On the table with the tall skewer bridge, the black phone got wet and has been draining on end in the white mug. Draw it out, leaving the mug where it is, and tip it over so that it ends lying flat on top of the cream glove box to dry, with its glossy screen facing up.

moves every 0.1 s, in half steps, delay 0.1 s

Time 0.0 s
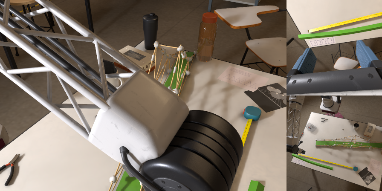C539 R510612297500600500552500585094e381509370

hold
R498492516
R495480539
R490470565
R487468583
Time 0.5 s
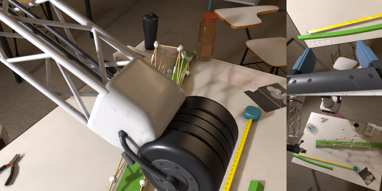C539 R509609303500600500552500585094e380508372

R487470599
R485472602
R485476604
R484480606
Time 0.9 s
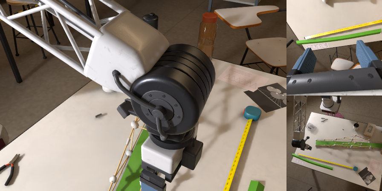C539 R506603324500600500552500585094e373500383

R485482609
R486482607
R484484606501498503500
R484486606500494504500
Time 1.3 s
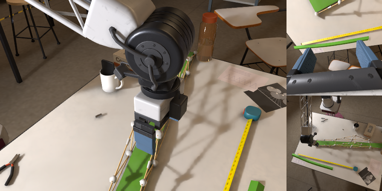C539 R502599347500600500552500585094e366494394

R484488606498488510500
R482488605498482516500
R479488606497478518500
R481490607497476518500
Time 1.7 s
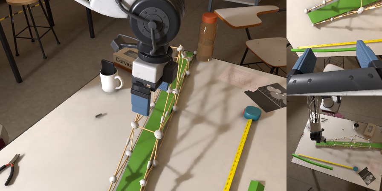C539 R499597370492600497543506590094e361490404

R482494605496476520500
R482496605496476520500
R482494605496476520500
R480496604496476520500
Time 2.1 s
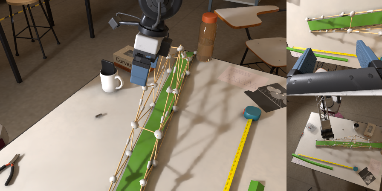C539 R495595394479597491524514596094e360489413

R480498604496478520500
R482500605496478520500
R482502605496476520500
R481504607496476520500
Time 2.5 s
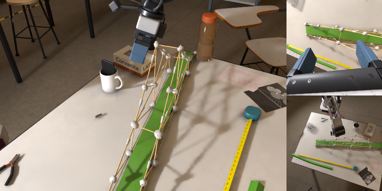C539 R491595416467593483505520598094e362490421

R480506604496476520500
R480508604497478518500
R482508605497478518500
R483510603496476520500
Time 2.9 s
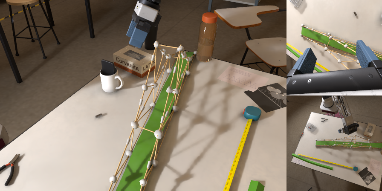C539 R486596439458587474484522596094e364491431

R481514603496476520500
R481518603496478520500
R482522601496478520500
R482524601496476520500
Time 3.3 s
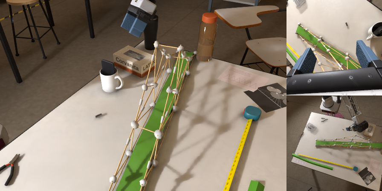C539 R482599462451579463464521591094e369494441

R482528601497476518500
R481536598497478518500
R480540594496478520500
R481546592496476520500
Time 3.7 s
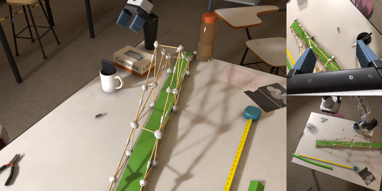C539 R478606483448571452446517582094e374499454

R483556588496476520500
R484564580495478517500
R482574568495478517500
R483582556497478518500
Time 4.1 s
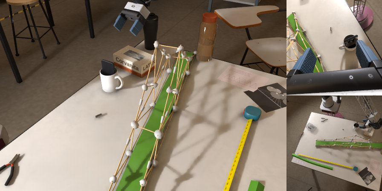C539 R475618501449561440430511571094e380507467

R487586540497478518500
R490582524496480516500
R493574512496484514500
R495564502497486512500
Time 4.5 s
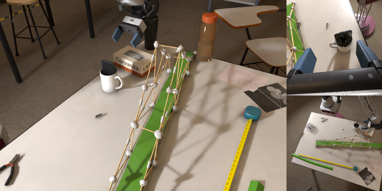C539 R472636509451553430419504559094e387517478

R496542498499490508500
R498518499
R500504500
hold
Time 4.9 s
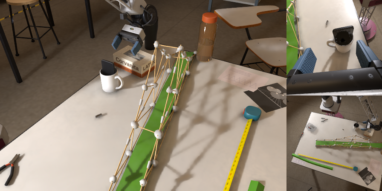C539 R471644509453550427416500554094e390522482

R500500500500500500486
R485508494
R462524486497498501500
R449538477494496504500
R447544471493496506500
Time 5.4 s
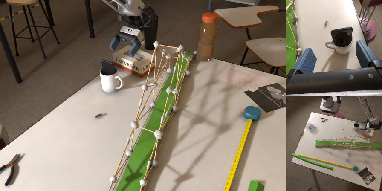C539 R468646508453549426416500554094e389521482

R453540467494498504500e499492502
R463536469497500501490
R474530474
R484520480500500500500
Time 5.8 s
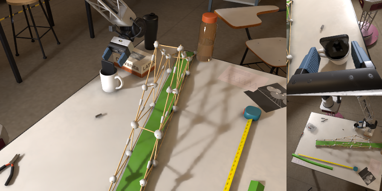C539 R458655501453545424415500552070e389520482

R491512485
R498506495
R500502500
hold
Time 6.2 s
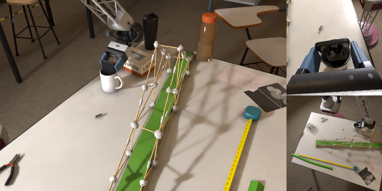C539 R455658498453545424415500552070e389520481

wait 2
R502502501500500500494
hold
R500502500
hold
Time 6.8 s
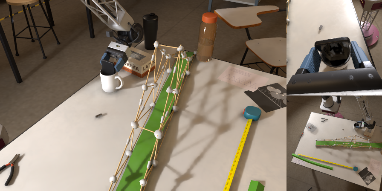C539 R455659498453545424415500552070e389520482

hold
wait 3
R498504499503500499500
R497508497509500495500
R496514494515500489500
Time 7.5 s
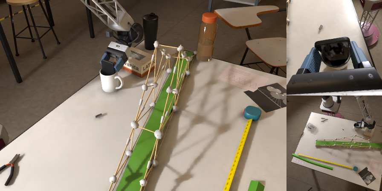C539 R455659498454545424415500552068e389520481

R496518494521500487500
R496520494523500486490
R494520493521500487500
R496518494517500490500
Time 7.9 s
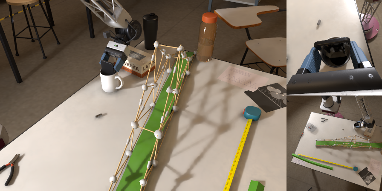C539 R455659498457557430415500552068e385516478

R495518496509500495500
R497518497500500500500
R497516497497500503500
R495516496497500503500
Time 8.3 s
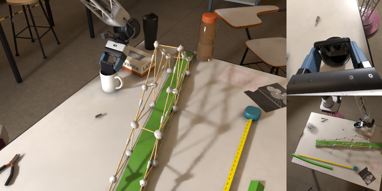C539 R455659498459561432415500552067e384514477

R495516496497500503500
R495516496494500504500
R495516496494500504500
R497516497494500504500
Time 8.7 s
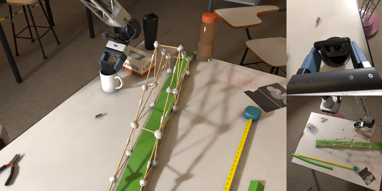C539 R455659498458559431415500552067e384515477

R497514497491500505500
hold
R496516494492500503500
R496514494491500505500
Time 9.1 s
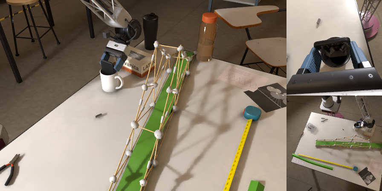C539 R455659498457557430415500552067e385516478

R496514494491500505500
R496514494491500505500
R495514496490500504500
R495514496490502504500
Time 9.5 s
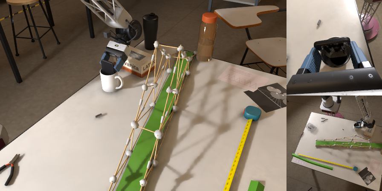C539 R455659498456554428414500552067e386517479

R496514494491502505500
R496514494491500505500
R496514494491500505500
R496514494491500505500
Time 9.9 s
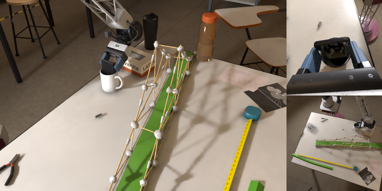C539 R456659498455551427415500552067e387518480

R496514494490500504500
R496514494489500506500
R496514494
R496514494491500505500
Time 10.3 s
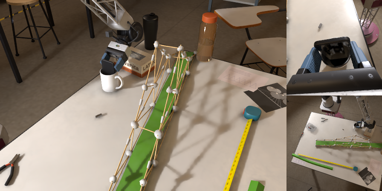C539 R456659498454547425415500552067e388520481

R495514496491500505500
R495514496491500505500
R496514494491500505500
R496514494491500505500
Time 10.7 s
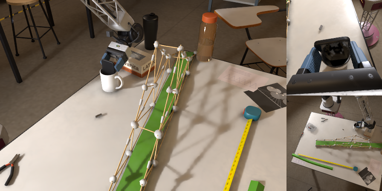C539 R456659499453544423415500552067e389521482

R497514497491500505500
R497514497491500505500
R495514496492500503500
R495514496494500504500
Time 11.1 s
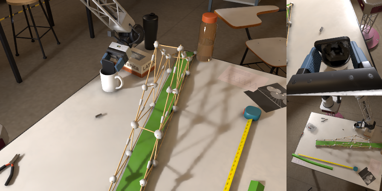C539 R456658499452539421415500552067e391522483

R498514495493500506500
R497514497491500505507
hold
hold
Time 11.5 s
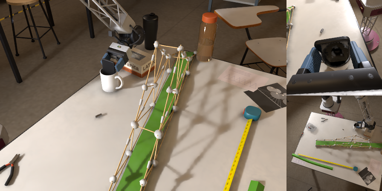C539 R456658499451536420415500552067e392524484

hold
hold
hold
R497514497509500495500
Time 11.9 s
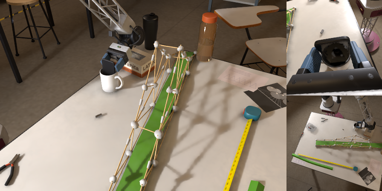C539 R456658499451534420415500552067e392524484

R496516494520500489500
R494518493526500485500
R494518493527500483500
R494518493526500485500
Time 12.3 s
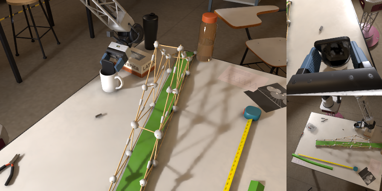C539 R455659498454545424415500552068e389520481

R494520493523502486490
R494520493520502489500
R496518494512500492500
R495518496503500497500
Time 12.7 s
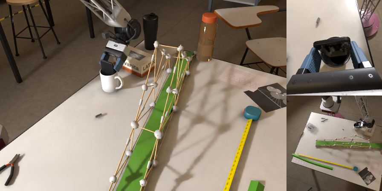C539 R455659498459560432415500552068e384515477

R497516497497500501500
R497516497497500503500
R495516496495500502500
R495516496494500504500
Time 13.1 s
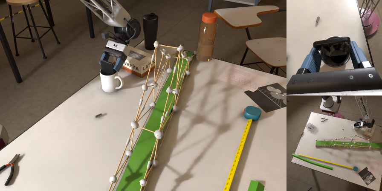C539 R455659498459561432415500552067e384515477

R495516496494500504500
R495516496494500504500
R496516494494500504500
R495516496492500503500
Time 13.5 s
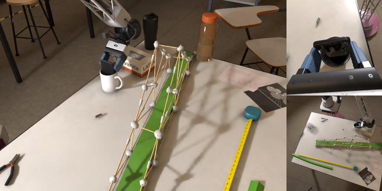C539 R455659498458558431415500552067e385515478

R495516496491500505500
hold
R496516494494500504500
R496516494491500505500
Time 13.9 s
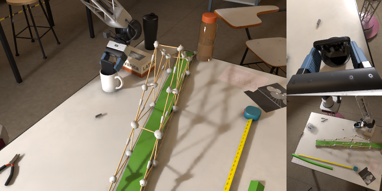C539 R455659498457556429415500552067e386516478

R495514496491500505500
R495514496491500505500
hold
R496514494491500505500
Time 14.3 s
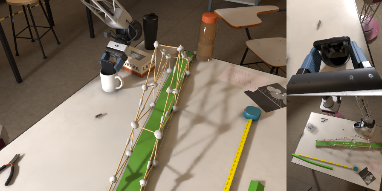C539 R455659498456553427415500552067e387518479

hold
R495514496491500505500
hold
R497514497492500503500
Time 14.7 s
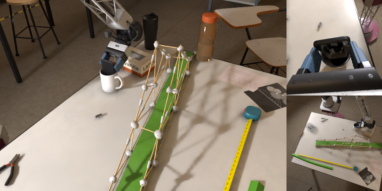C539 R455659498455550426415500552067e388519480

R497514497492500503500
R497514497494500504500
R496514494494500504500
R495514496492500503500
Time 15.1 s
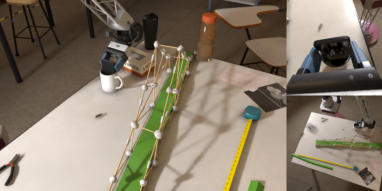C539 R456659498454547424415500552067e388520481

R495514496491500505500
R497514497
R497514497494500504500
R497514497494500504500
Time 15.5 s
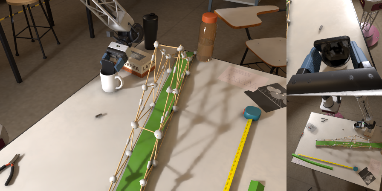C539 R456659498453543423415500552067e389521482

R495514496494500504500
R495514496494500504500
R497514497494500504500
R497514497494500504500
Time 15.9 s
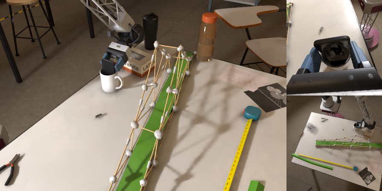C539 R456659499453540422415500552067e390522483

R497514497494502504500
R497514497494502504500
R497514497494500504500
R497514497494500504500
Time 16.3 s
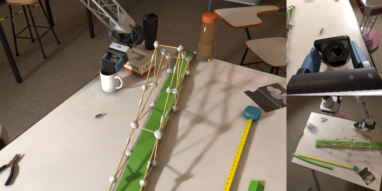C539 R456658499451536421415500552067e391524484

R497514497495500502506
hold
hold
hold
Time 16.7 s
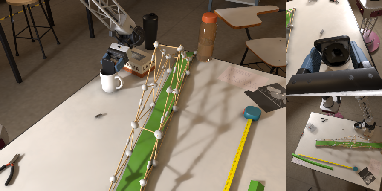C539 R456658499451534420415500552067e392524484

hold
hold
R495514496509500493500
R496516494520500489500
R494518493526500485500
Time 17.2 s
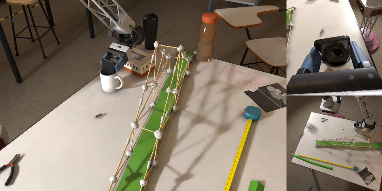C539 R456658498452538421415500552068e392524484

R494518493527500483500
R495520491528500484500
R493520491526502485490
R494520493521502487500
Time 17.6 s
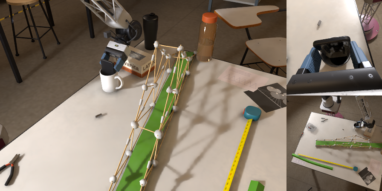C539 R455659498457556429415500552068e386517479

R494518493514500493500
R495518496503500497500
R495518496497500501500
R495516496497500503500
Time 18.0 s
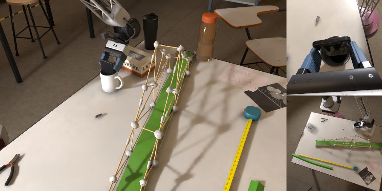C539 R455659498459562433415500552067e383514476

R495516496495500502500
R495516496494500504500
R495516496494500504500
R495516496494500504500
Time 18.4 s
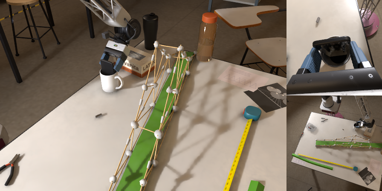C539 R455659498458560431415500552067e384515477

R495516496491500505500
R495516496491500505500
R496516494491500505500
hold
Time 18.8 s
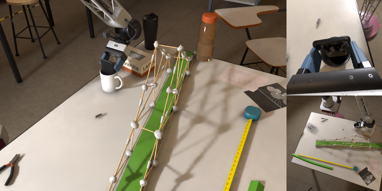C539 R455659498457557430415500552067e385516478

R496516494491500505500
R495514496491500505500
R495514496491500505500
R496514494491500505500
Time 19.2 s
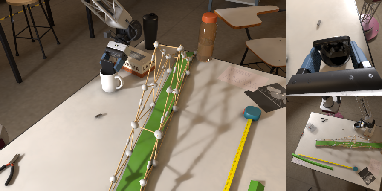C539 R455659498456554428415500552067e386517479

R496514494491500505500
R496514494491500505500
R495514496491500505500
R495514496491500505500
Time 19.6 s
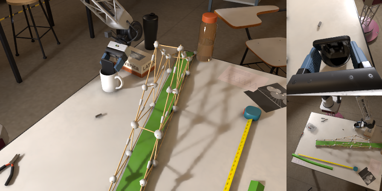C539 R455659498455551426415500552067e387518480

R495514496491500505500
R496514494491502505500
R496514494491502505500
R495514496491500505500
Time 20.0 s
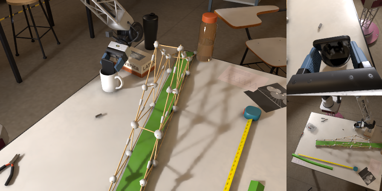C539 R456659498454547425415500552067e388520481

R495514496491500505500
hold
R496514494494500504500
R497514497491500505500
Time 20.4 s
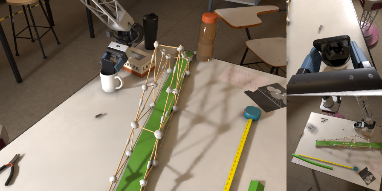C539 R456659498453544424415500552067e389521482

R497514497491500505500
R495514496492500503500
R495514496494500504500
R497514497493500506500
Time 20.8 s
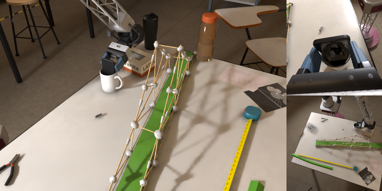C539 R456659499452540422415500552067e390522483

R497514497494500504500
R497514497494500504500
R497514497494500504500
R497514497494500504500
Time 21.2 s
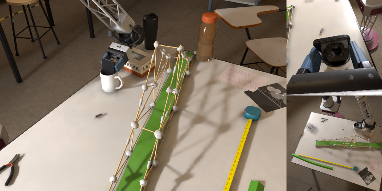C539 R456658499451537421415500552067e391523483

R497514497494500504507
hold
hold
hold
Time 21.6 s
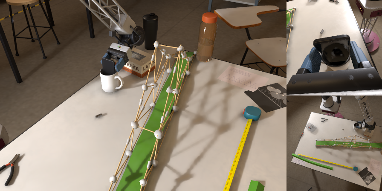C539 R456658499451534420415500552067e392525484

hold
hold
R495514496509500493500
R494516493521500487500
R494518493526500485500
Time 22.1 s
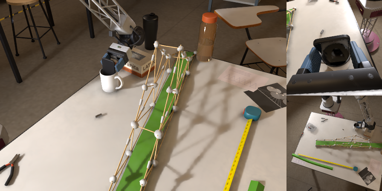C539 R456658499451535420415500552068e392524484

R494518493527500483500
R494518493528500484500
R494520493527500483490
R494520493520502489500
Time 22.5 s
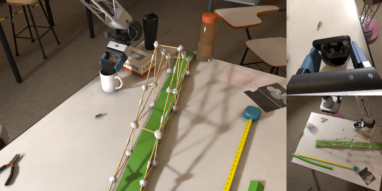C539 R455659498457555428415500552068e386517479

R494518493514502493500
R496518494503500497500
R495516496497500501500
R495516496495500502500
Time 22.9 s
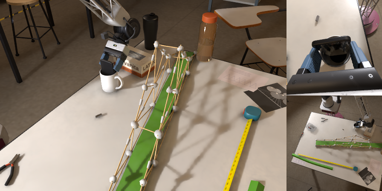C539 R455659498459563433415500552067e383514476

R495516496494500504500
R495516496494500504500
R496516494494500504500
R495516496492500503500
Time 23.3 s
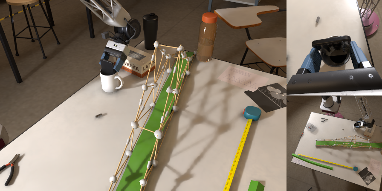C539 R455659498459561432415500552067e384515477

R495516496491500505500
hold
R496514494491500505500
R496514494491500505500
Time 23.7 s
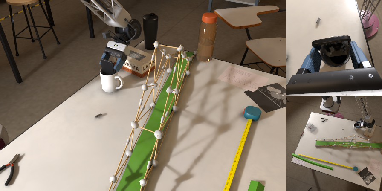C539 R455659498458558431415500552067e385516478

R496514494491500505500
R495514496491500505500
R495514496491500505500
R496514494491500505500
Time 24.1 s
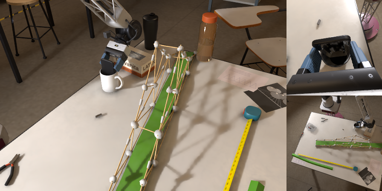C539 R455659498457555429415500552067e386517479

R496514494491500505500
R495514496491500505500
R495514496491500505500
R496514494491500505500
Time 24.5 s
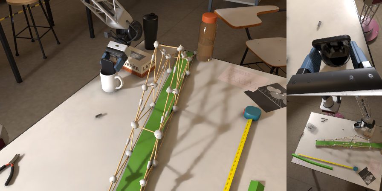C539 R455659498456552427415500552067e387518480

R496514494491500505500
R495514496491500505500
R495514496491500505500
R495514496491500505500
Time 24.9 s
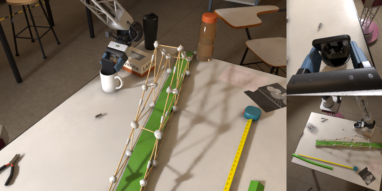C539 R456659498455548425415500552067e388519481

hold
R496514494494500504500
R497514497491500505500
R497514497491500505500
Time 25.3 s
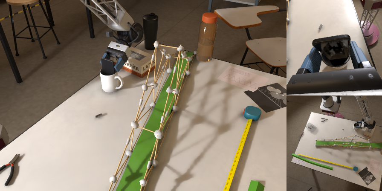C539 R456659498454545424415500552067e389521481

R495514496494500504500
R495514496494500504500
R497514497491500505500
hold
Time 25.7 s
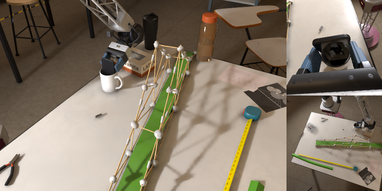C539 R456659499453541422415500552067e390522482

R497514497494500504500
R497514497494500504500
R497514497494500504500
R497514497494502504500
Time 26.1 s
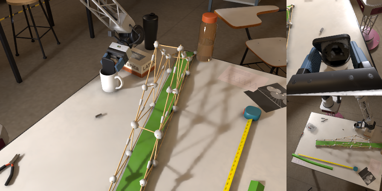C539 R456658499452537421415500552067e391523483

R497514497494502504507
hold
R497514497497500501500
hold
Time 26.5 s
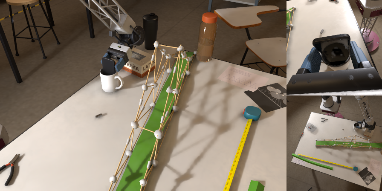C539 R456658499451534420415500552067e392525484

hold
hold
R497514497
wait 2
R495514496509500493500
R494516493521502487500
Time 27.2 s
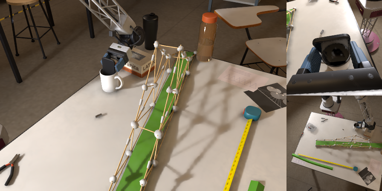C539 R456658499451533420415500552067e392525484

R495516491527502483500
R495518491529502482500
R494518493527500483500
R492520492526500485490
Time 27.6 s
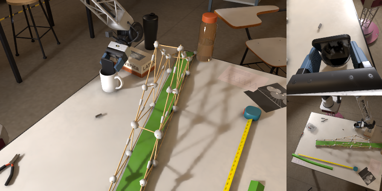C539 R455659498455551427415500553068e387519480

R494518493521500487500
R494518493514500493500
R496518494503500497500
R495516496497502501500
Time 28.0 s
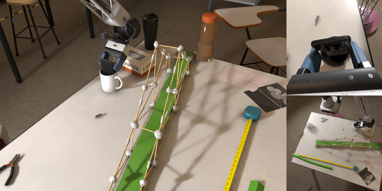C539 R455659497459563434415500552067e383514476

R495516496497502503500
R495516496495500502500
R495516496494500504500
R495516496494500504500
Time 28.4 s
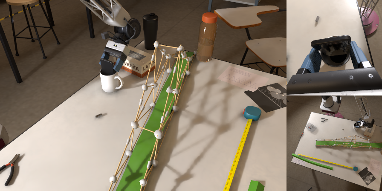C539 R455659498459562433415500553067e383515476

R495516496492500503500
R495514496491500505500
R495514496491500505500
R496514494491500505500
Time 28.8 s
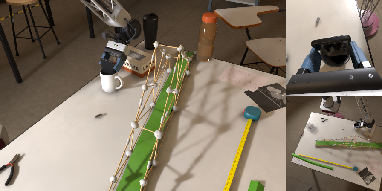C539 R455659498458559431415500553067e384516477

R496514494491500505500
R496514494491500505500
R495514496491500507500
R495514496491500507500
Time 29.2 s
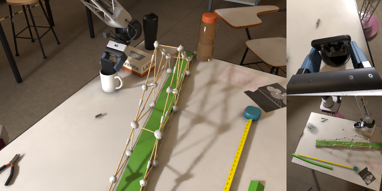C539 R455659498457556430415500553067e385517478

R496514494491500505500
R494514493491500505500
R496514494491500505500
R496514494491500507500
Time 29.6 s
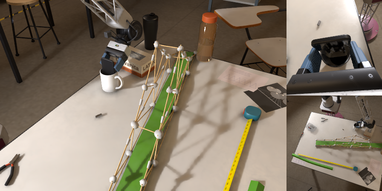C539 R455659498455553428415500553067e386518479

R495514496489500506500
hold
R494514493491500505500
R496514494491500505500
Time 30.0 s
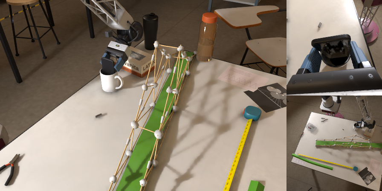C539 R456659498454549426415500552067e388519480

R495514496491500507500
R495514496491500505500
R495514496491500505500
R496514494491500505500
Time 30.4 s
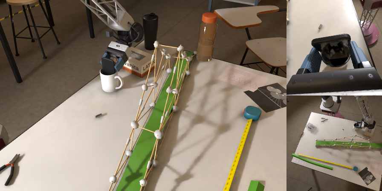C539 R456659499453546424415500552067e389521481

R496514494491500505500
R495514496491500505500
R495514496491500505500
R495514496491500505500
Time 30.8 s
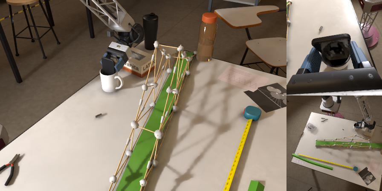C539 R456659499452542423415500552067e390522482

R495514496491500505500
hold
R497514497493500506500
R497512497493502506507
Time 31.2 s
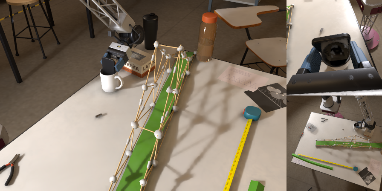C539 R456658499452538421415500552067e391523483

hold
R495514496497500501500
hold
hold
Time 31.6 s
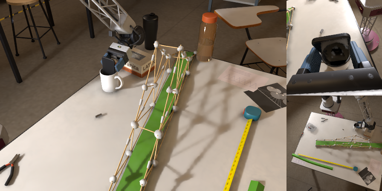C539 R456658499451535420415500553067e392524484

hold
hold
R495514496509500493500
R494514493521500487500
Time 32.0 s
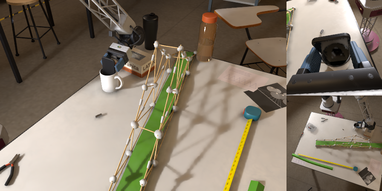C539 R456658499451535420415500553067e392525484

R494516493527500483500
R494518493528500484500
R494518493527502483500
R494518493526502485490
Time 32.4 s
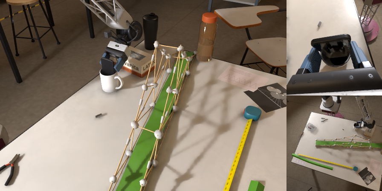C539 R455659498456554428415500552068e387518479

R494518493521500487500
R494518493512500492500
R495516496503500497500
R495516496497500503500
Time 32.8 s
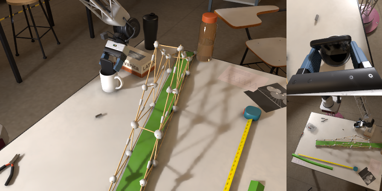C539 R455659498460564435415500553068e382514475

R495514496494500504500
R495514496494500504500
R495514496493500506500
R495514496491500505500
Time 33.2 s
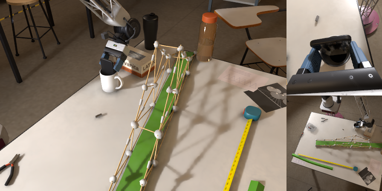C539 R455659498459562433415500553067e383514476

R495514496491500505500
R496514494491500505500
R496514494491500505500
R495514496491500505500
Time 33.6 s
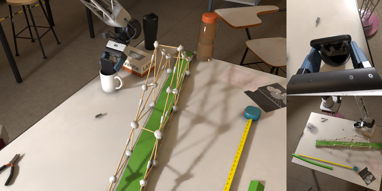C539 R455659498458559431415500552067e384515477

R495514496491500505500
R496514494491500505500
R496514494491500505500
R495514496491500505500
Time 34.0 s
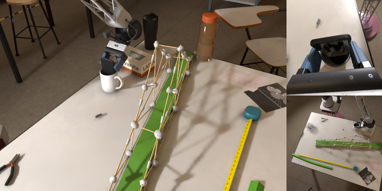C539 R455659498457556430415500552067e385517478

R495512496491500507500
R496512494491500507500
R496512494491500505500
R495512496491502505500
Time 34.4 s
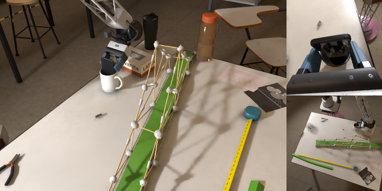C539 R455659498455552428415500552067e386518479

R495512496491502505500
R497512497491500505500
R497512497491500505500
R495512496491500505500
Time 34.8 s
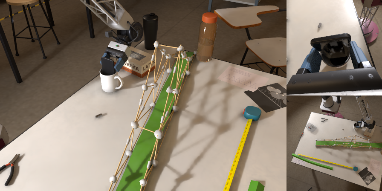C539 R456659498454549426415500553067e388519480

R495512496491500505500
R497512497491500505500
R497512497491500505500
R497512497491500505500
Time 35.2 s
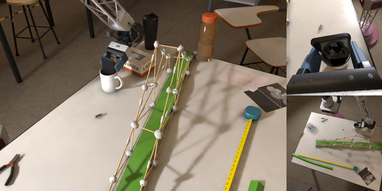C539 R456659499453545424415500553067e389521481

R495512496491500505500
hold
R497512497493500506500
R497512497491500505500
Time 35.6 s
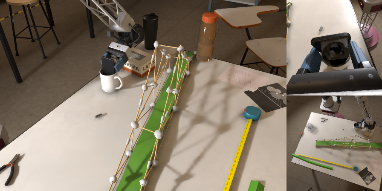C539 R456659499452541423415500553067e390522482

R497512497492500503500
R497512497494500504507
hold
hold
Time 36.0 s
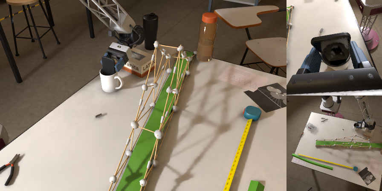C539 R456658499451537421415500553067e391524483

hold
hold
hold
hold
R495514496509500493500
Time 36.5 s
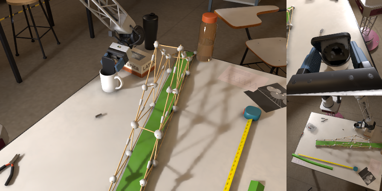C539 R456658499451536421415500553067e391524483

R494514493521500487500
R494516493527500483500
R494516493528502484500
R494518493527502483500
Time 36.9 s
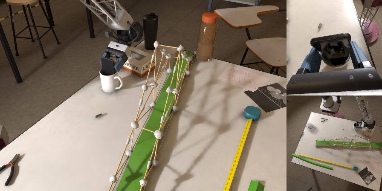C539 R455659498455551427415500553068e388520480

R492518492526500485490
R492518492520500489500e485474483
R494516493515502491500
R496516494503502497500
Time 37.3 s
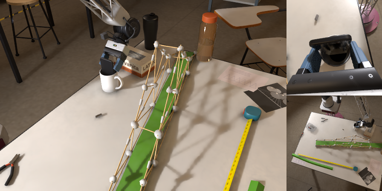C539 R455659498460565436415500553068e383513476

R497514497495502502500
R497514497494500504500
R495514496494500504500
R495514496491500505500
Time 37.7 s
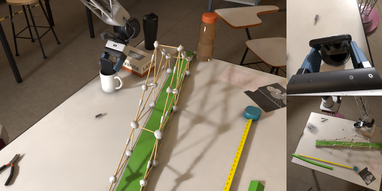C539 R455659498459564435415500553067e383513476

R495514496491500505500
R496514494491500505500
R496514494491500507500
R495512496491500507500
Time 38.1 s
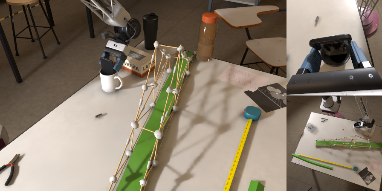C539 R455659498458561433415500553067e384514477

R495512496491500507500
R496512494491500507500
R496512494491500507500
R496512494489500506500
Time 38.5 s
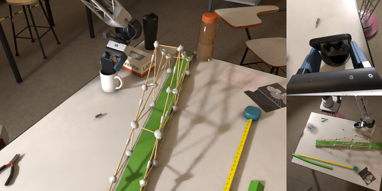C539 R455659498457558431415500553067e385516478

R495512496489500506500
hold
R496512494491500505500
R496512494489500506500
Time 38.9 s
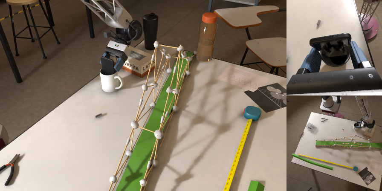C539 R455659498456554429415500553067e386517479

R495512496489500506500
R495512496491500507500
R496512494491500507500
R495512496491500505500
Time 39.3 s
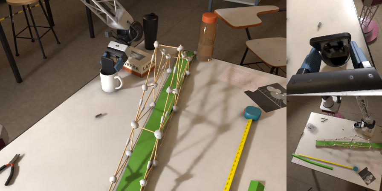C539 R456659498454550426415500553067e388519480

R495512496491500505500
R497512497491500507500
R497512497491500507500
R495512496491500505500
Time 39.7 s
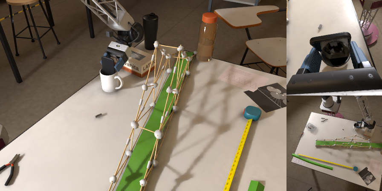C539 R456659499453545424415500553067e389520481

R495512496491500505500
R495512496491500505500
R497512497491500505500
R497512497491500505500
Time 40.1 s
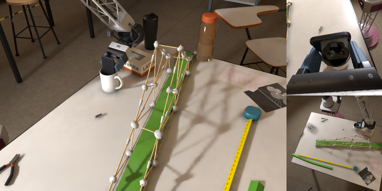C539 R456659499452541423415500553067e390522482

R497512497491500505507
hold
hold
hold
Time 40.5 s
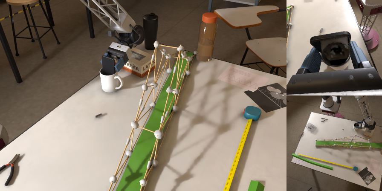C539 R456658499451538421415500553067e391523483

R497512497500500500500
R497512497
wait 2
R495512496509500493500
R494514493521502487500
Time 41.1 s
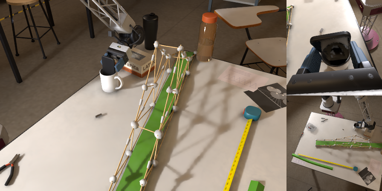C539 R456658499451537421415500553067e391523483

R494514493526502485500
R494516493527500483500
R494516493527500483500
R494516493526500485490
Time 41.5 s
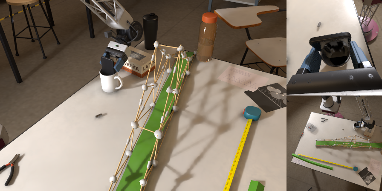C539 R455659498456554428415500553068e386517479

R494516493520500489500
R494516493512502492500
R495514496503502499500
R497514497495502502500
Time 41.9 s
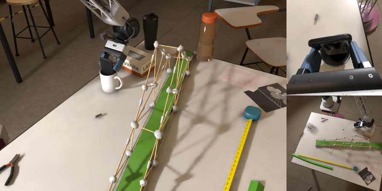C539 R455659497460566436415500553068e382512475

R497512497493500506500
R497512497491500505500
R497512497491500505500
R497512497491500507500
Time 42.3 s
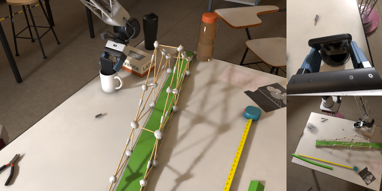C539 R455659498459564434415500553067e383514476

R497512497489500506500
R496512494489500506500
R496512494489500506500
R496512494489500506500
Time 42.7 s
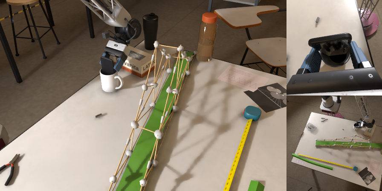C539 R455659498457560432415500553067e385515477

R495512496489500506500
R495512496489500506500
R497512497488500508500
R498512495488500508500
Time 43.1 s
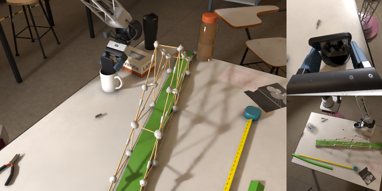C539 R455659498456555429415500553067e386517479

R495512496489500506500
R495512496491500505500
R497510497491500507500
R497510497491500507500
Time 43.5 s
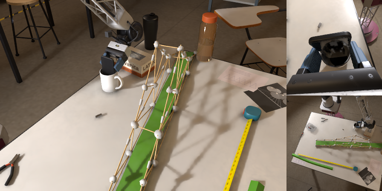C539 R455659498454549426415500553067e388519480

R497510497491500505500
R497510497490500504500
R497510497489500506500
R497510497491500507500
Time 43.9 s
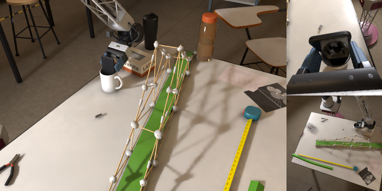C539 R456659499453544424415500553067e389521482

R497510497491500505500
R497510497491500505508
hold
hold
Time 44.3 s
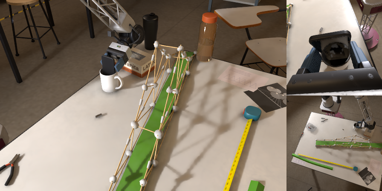C539 R456658499451539422415500553067e391523483

hold
hold
hold
hold
R497512497509500493500
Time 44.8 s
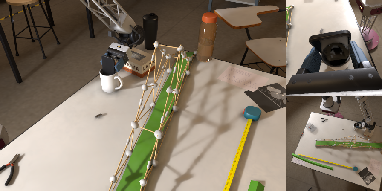C539 R456658498451537421415500553068e391523483

R496512494521502487500
R496514494527502483500
R494514493527500483500
R494514493526500485500
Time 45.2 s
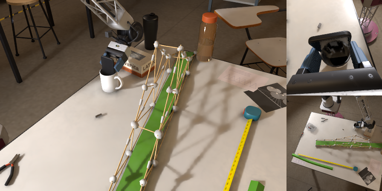C539 R455659498454552428415500553068e388519480

R494514493523500486490
R496514494521500487500
R495514496514500493500
R497512497501500498500
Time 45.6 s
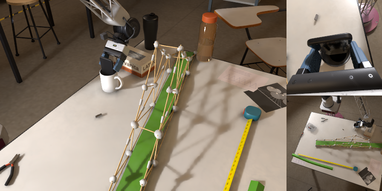C539 R455659497460566436415500553068e382513475

R497512497492500503500
R497510497489500506500
R497510497488500508500
R497510497489500506500
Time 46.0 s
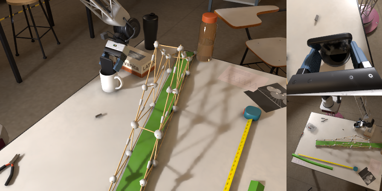C539 R455659498459563434415500553068e383513476

R497510497489500506500
R497510497488500508500
R497510497488500508500
R497510497489500506500
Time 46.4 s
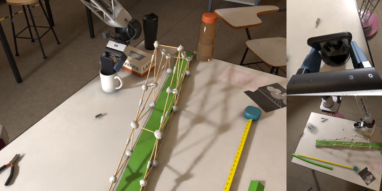C539 R455659498457558431415500553068e385516477

R497510497489500506500
R497510497489500506500
R499510497489500506500
R499510497489500506500
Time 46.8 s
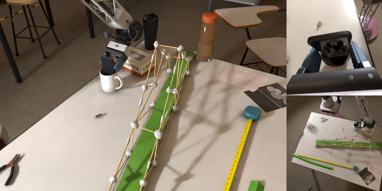C539 R455659498455552427415500553068e387518479

R497510497489500506500
R497510497489500506500
R499510497491500507500
R498510499491500507500
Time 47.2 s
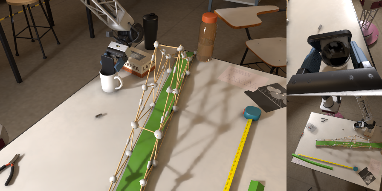C539 R455659498453545424415500553068e389520481

R498510499489500506500
R497510497491500507500
R497510497491500505508
hold
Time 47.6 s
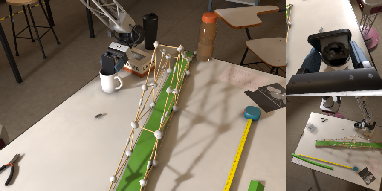C539 R456658498451539422415500553068e391523483

hold
R497510497
hold
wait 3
R497510497511500494500
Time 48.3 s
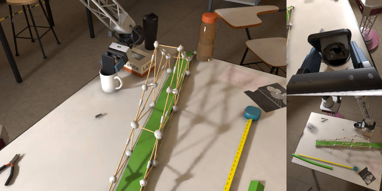C539 R456658499451537421415500553068e391524483

R496512494521502487500
R494512493527502483500
R494514493529500482500
R494514493529500482500
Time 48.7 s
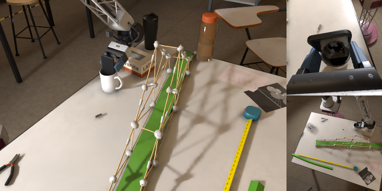C539 R455659498453549426416500554068e388519480

R496514494527500483490
R496514494521500487500
R495512496512500492500
R497512497501500498500
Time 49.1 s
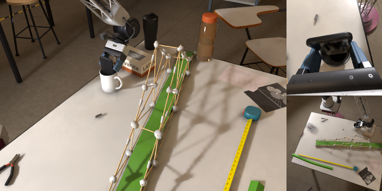C539 R455659497460567437415500553068e382513474

R498510499491500505500
R498510499488500508500
R497510497488500508500
R497510497488500508500
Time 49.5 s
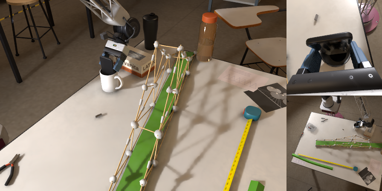C539 R455659498459564435415500553067e383513475

R497508497485500509500
R497508497485500509500
R497508497485500509500
R499508497486500507500
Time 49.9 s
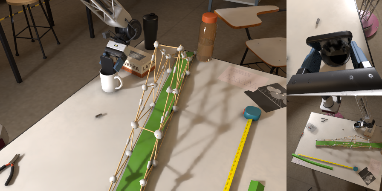C539 R455659498456557431415500553067e385516478

R499508497488500508500
R499508497488500508500
R496508498486500507500
R496508498486500507500
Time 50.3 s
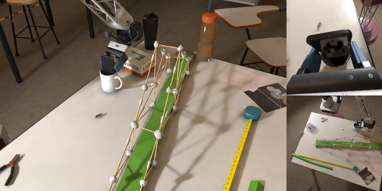C539 R455659498454550427415500553067e388519480

R498508499488500508500
R498508499488500508500
R498508499489500506500
R498504499494500504500
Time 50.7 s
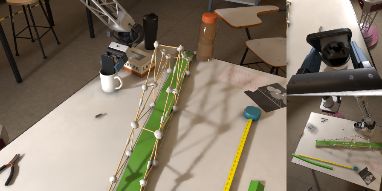C539 R455658498452541423415500553067e390522482

R499502497500500500500
R496500494506500496500
R494500493511500494500
R495500491515500491500
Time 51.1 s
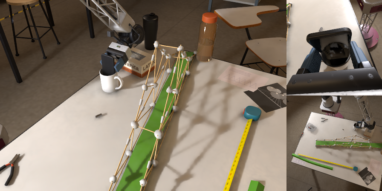C539 R455658498452542423415500553067e390522482

R495500491515500491510
R496500494509500495503
R499498497503500497500
R500498500
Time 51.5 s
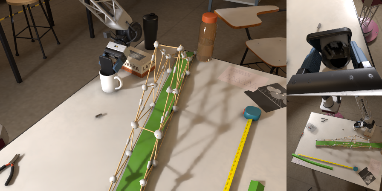C539 R454659496454551427415500553070e386518478

hold
hold
R500500500
hold
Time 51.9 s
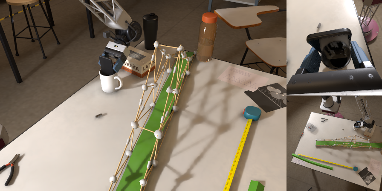C539 R454658496455552428415500553070e386517478

hold
R499502502511500494500
R501502503520500489500
R503502503518500488500
R501504503515500491500
hold
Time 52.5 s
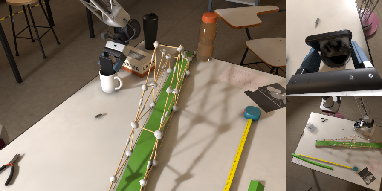C539 R454659497458562433415500553070e383514476

R500502500
hold
R500500500500500500496
hold
hold
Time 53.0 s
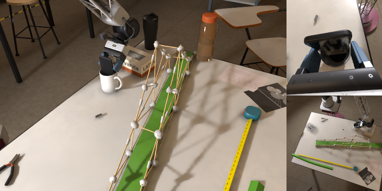C539 R454659497460565436415500553070e382513475

hold
hold
hold
R500502500500500500490
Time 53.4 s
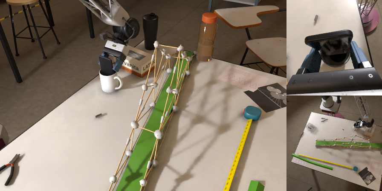C539 R454659497460565436415500553068e382513475

R499506497500500500490
R499508497497500501490
R501508498491500505500
R501508498486500507500
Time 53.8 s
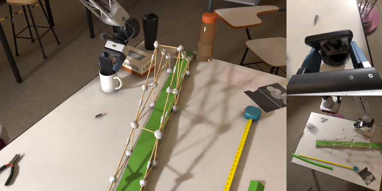C539 R455659497459565435415500553067e382513475

R499508497486500507500
R499508497486500507500
R499508497486500507500
R499508497489500506500
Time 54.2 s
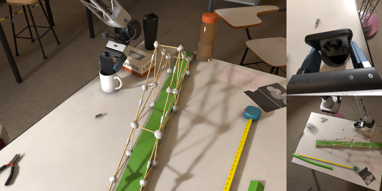C539 R455659498456557431415500553067e385516477

R499508497489500506500
R499508497488500508500
R499508497488500508500
R498508499489500506500
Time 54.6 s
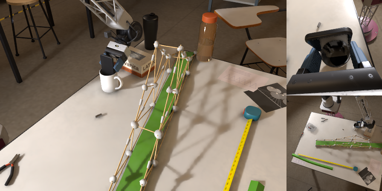C539 R455659498454550427415500553067e387519479

R498508499489500506500
R501508498488500508500
R501508498488500508500
R498508499489500506500
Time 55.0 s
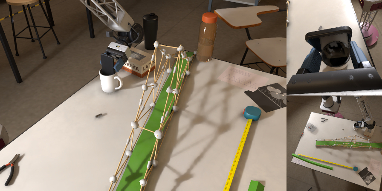C539 R455659498452543423415500553067e389521481

R498508499489500506500
R499508497491500505500
R499508497
hold
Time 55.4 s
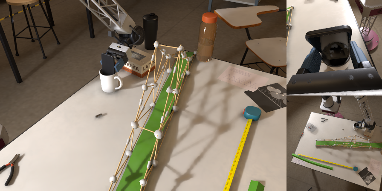C539 R455658498450536421415500553067e391524483

R499508497497500501500
hold
hold
R498504499501500498500
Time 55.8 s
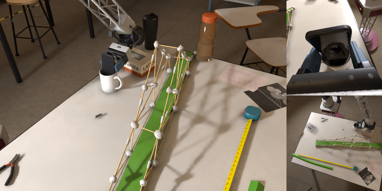C539 R455658498450535421415500553067e391524483

R498500499503500497500
R499498497506500496500
R499496497509500495500
R499490497508500497500
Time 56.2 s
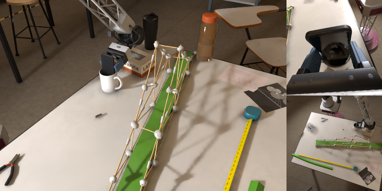C539 R455658498451538422415500553067e391523483

R498484499505500498500
R498476499503500497500
R500468500
R502456501
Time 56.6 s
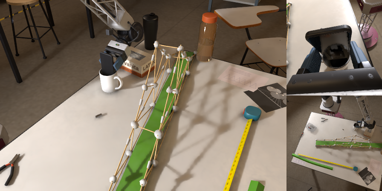C539 R455655498452543423415500553067e388520480

R500444500
R500440500
R500448500
R500468500
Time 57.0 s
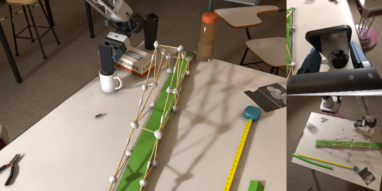C539 R455644498452543424415500553067e383514477

hold
hold
hold
R504498510501506492500
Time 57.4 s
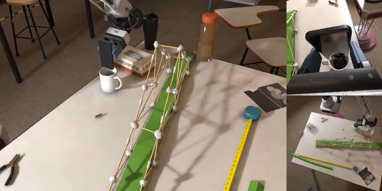C539 R455640497452543423415500553067e381512476

R509496521503514482500
R511494524504520476500
R513496527505522474500
R514498530505522472500
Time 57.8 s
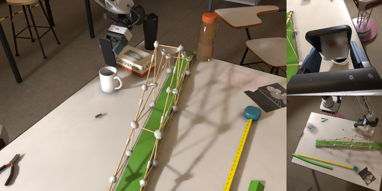C539 R457640502450551430422510562067e380512476

R514498530503522471500
R514500530504522469500
R515502530506522470500
R516500528505522472500
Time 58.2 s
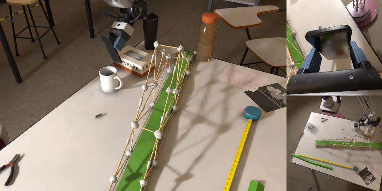C539 R460640508453564440438524574067e379510475

R516500528505522472500
R515502530505522472500
R516502528505522472500
R516504528506522470500
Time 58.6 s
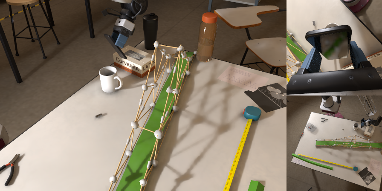C539 R463640515458576450457532584067e377509474

R516504528506522470500
R516506528505520472500
R516506528505520472500
R516506528505522472500
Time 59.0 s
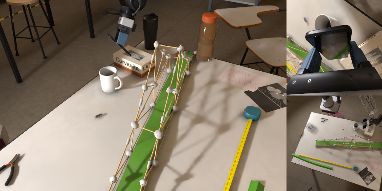C539 R467642521469586459478536591067e375508474

R516506528505522472500e492488503
R517508527504522469500
R517510527504522469500
R516508528505522472500
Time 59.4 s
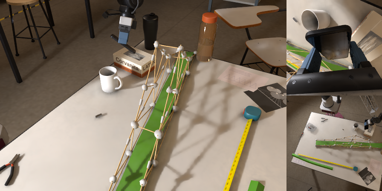C539 R471643527482592466502535594067e373506475

R517510527505522472500
R517512527506522470500
R516512524506520470500
R516514524503520471500
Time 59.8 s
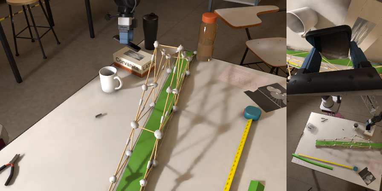C539 R474646533497596471525528593067e372506476

R514516523503522471500
R515518521505522472500
R516518520506522470500
R514520519505520472500
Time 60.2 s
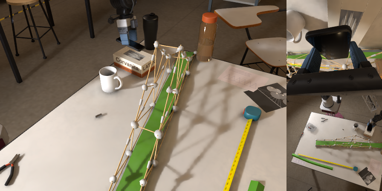C539 R478650538513596474545518588067e371506478

R510520517503520471500
R510520513505520474500
R508520512503516477500
R508526512502510486500
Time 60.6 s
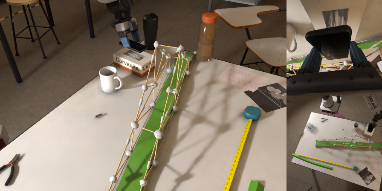C539 R480654541528592474560504580067e370508481

R508532512501506492500
R504522506500504496500
R501506503
hold
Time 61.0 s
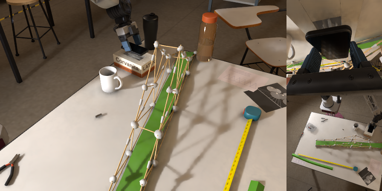C539 R482659543533590473564500577067e372511484

hold
R500514500
R501530503
R501534503501500498500
R501524503
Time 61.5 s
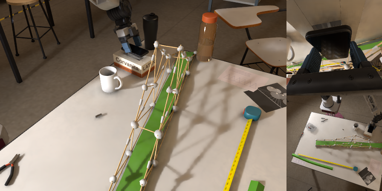C539 R482663543533590472564501577067e374512486

R500518500
R500512500
R500506500
hold
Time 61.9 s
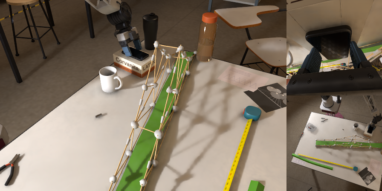C539 R482667543533590473564500577067e375514487

R500502500500500500500
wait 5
R500504500
hold
hold
R501504498501500498510
R501504498501500498506
hold
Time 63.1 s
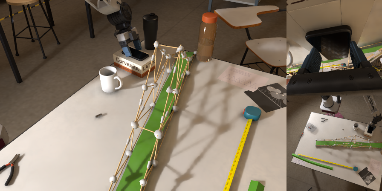C539 R482667543533590473564500577067e375515487

hold
hold
hold
R502498501500500500521
R502490501
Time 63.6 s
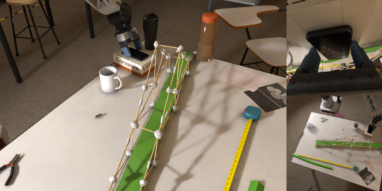C539 R482667543533590473564500577073e375515487

R500478500
R499464502
R497452503
R493442506
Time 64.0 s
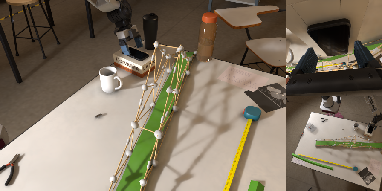C539 R482663544533590473564500577093e374513486

R486434512
R480430516
R480432518
R480440516
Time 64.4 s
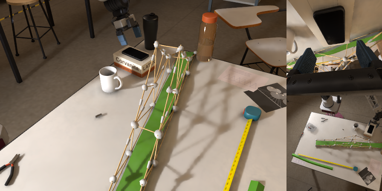C539 R479649546533590473564500577094e367507482

R486460512
R493480506
hold
hold
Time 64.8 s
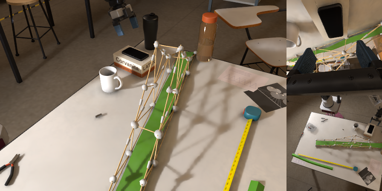C539 R476640548533590473564500577094e362503481

hold
hold
hold
R500498500
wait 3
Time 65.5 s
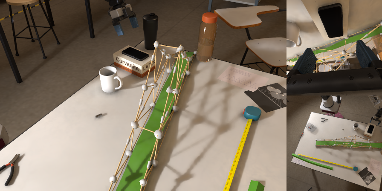C539 R476640548533590473564500577094e362503481

hold
hold
hold
hold
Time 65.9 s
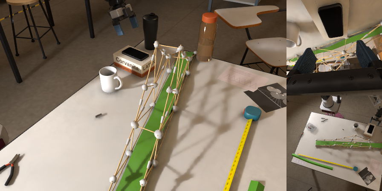C539 R476640548533590473564500577094e362503481

hold
hold
hold
hold
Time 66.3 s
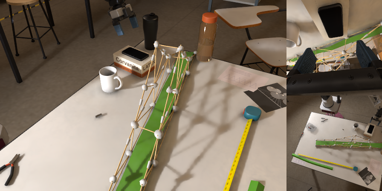C539 R476640548533590473564500577094e362503481

done
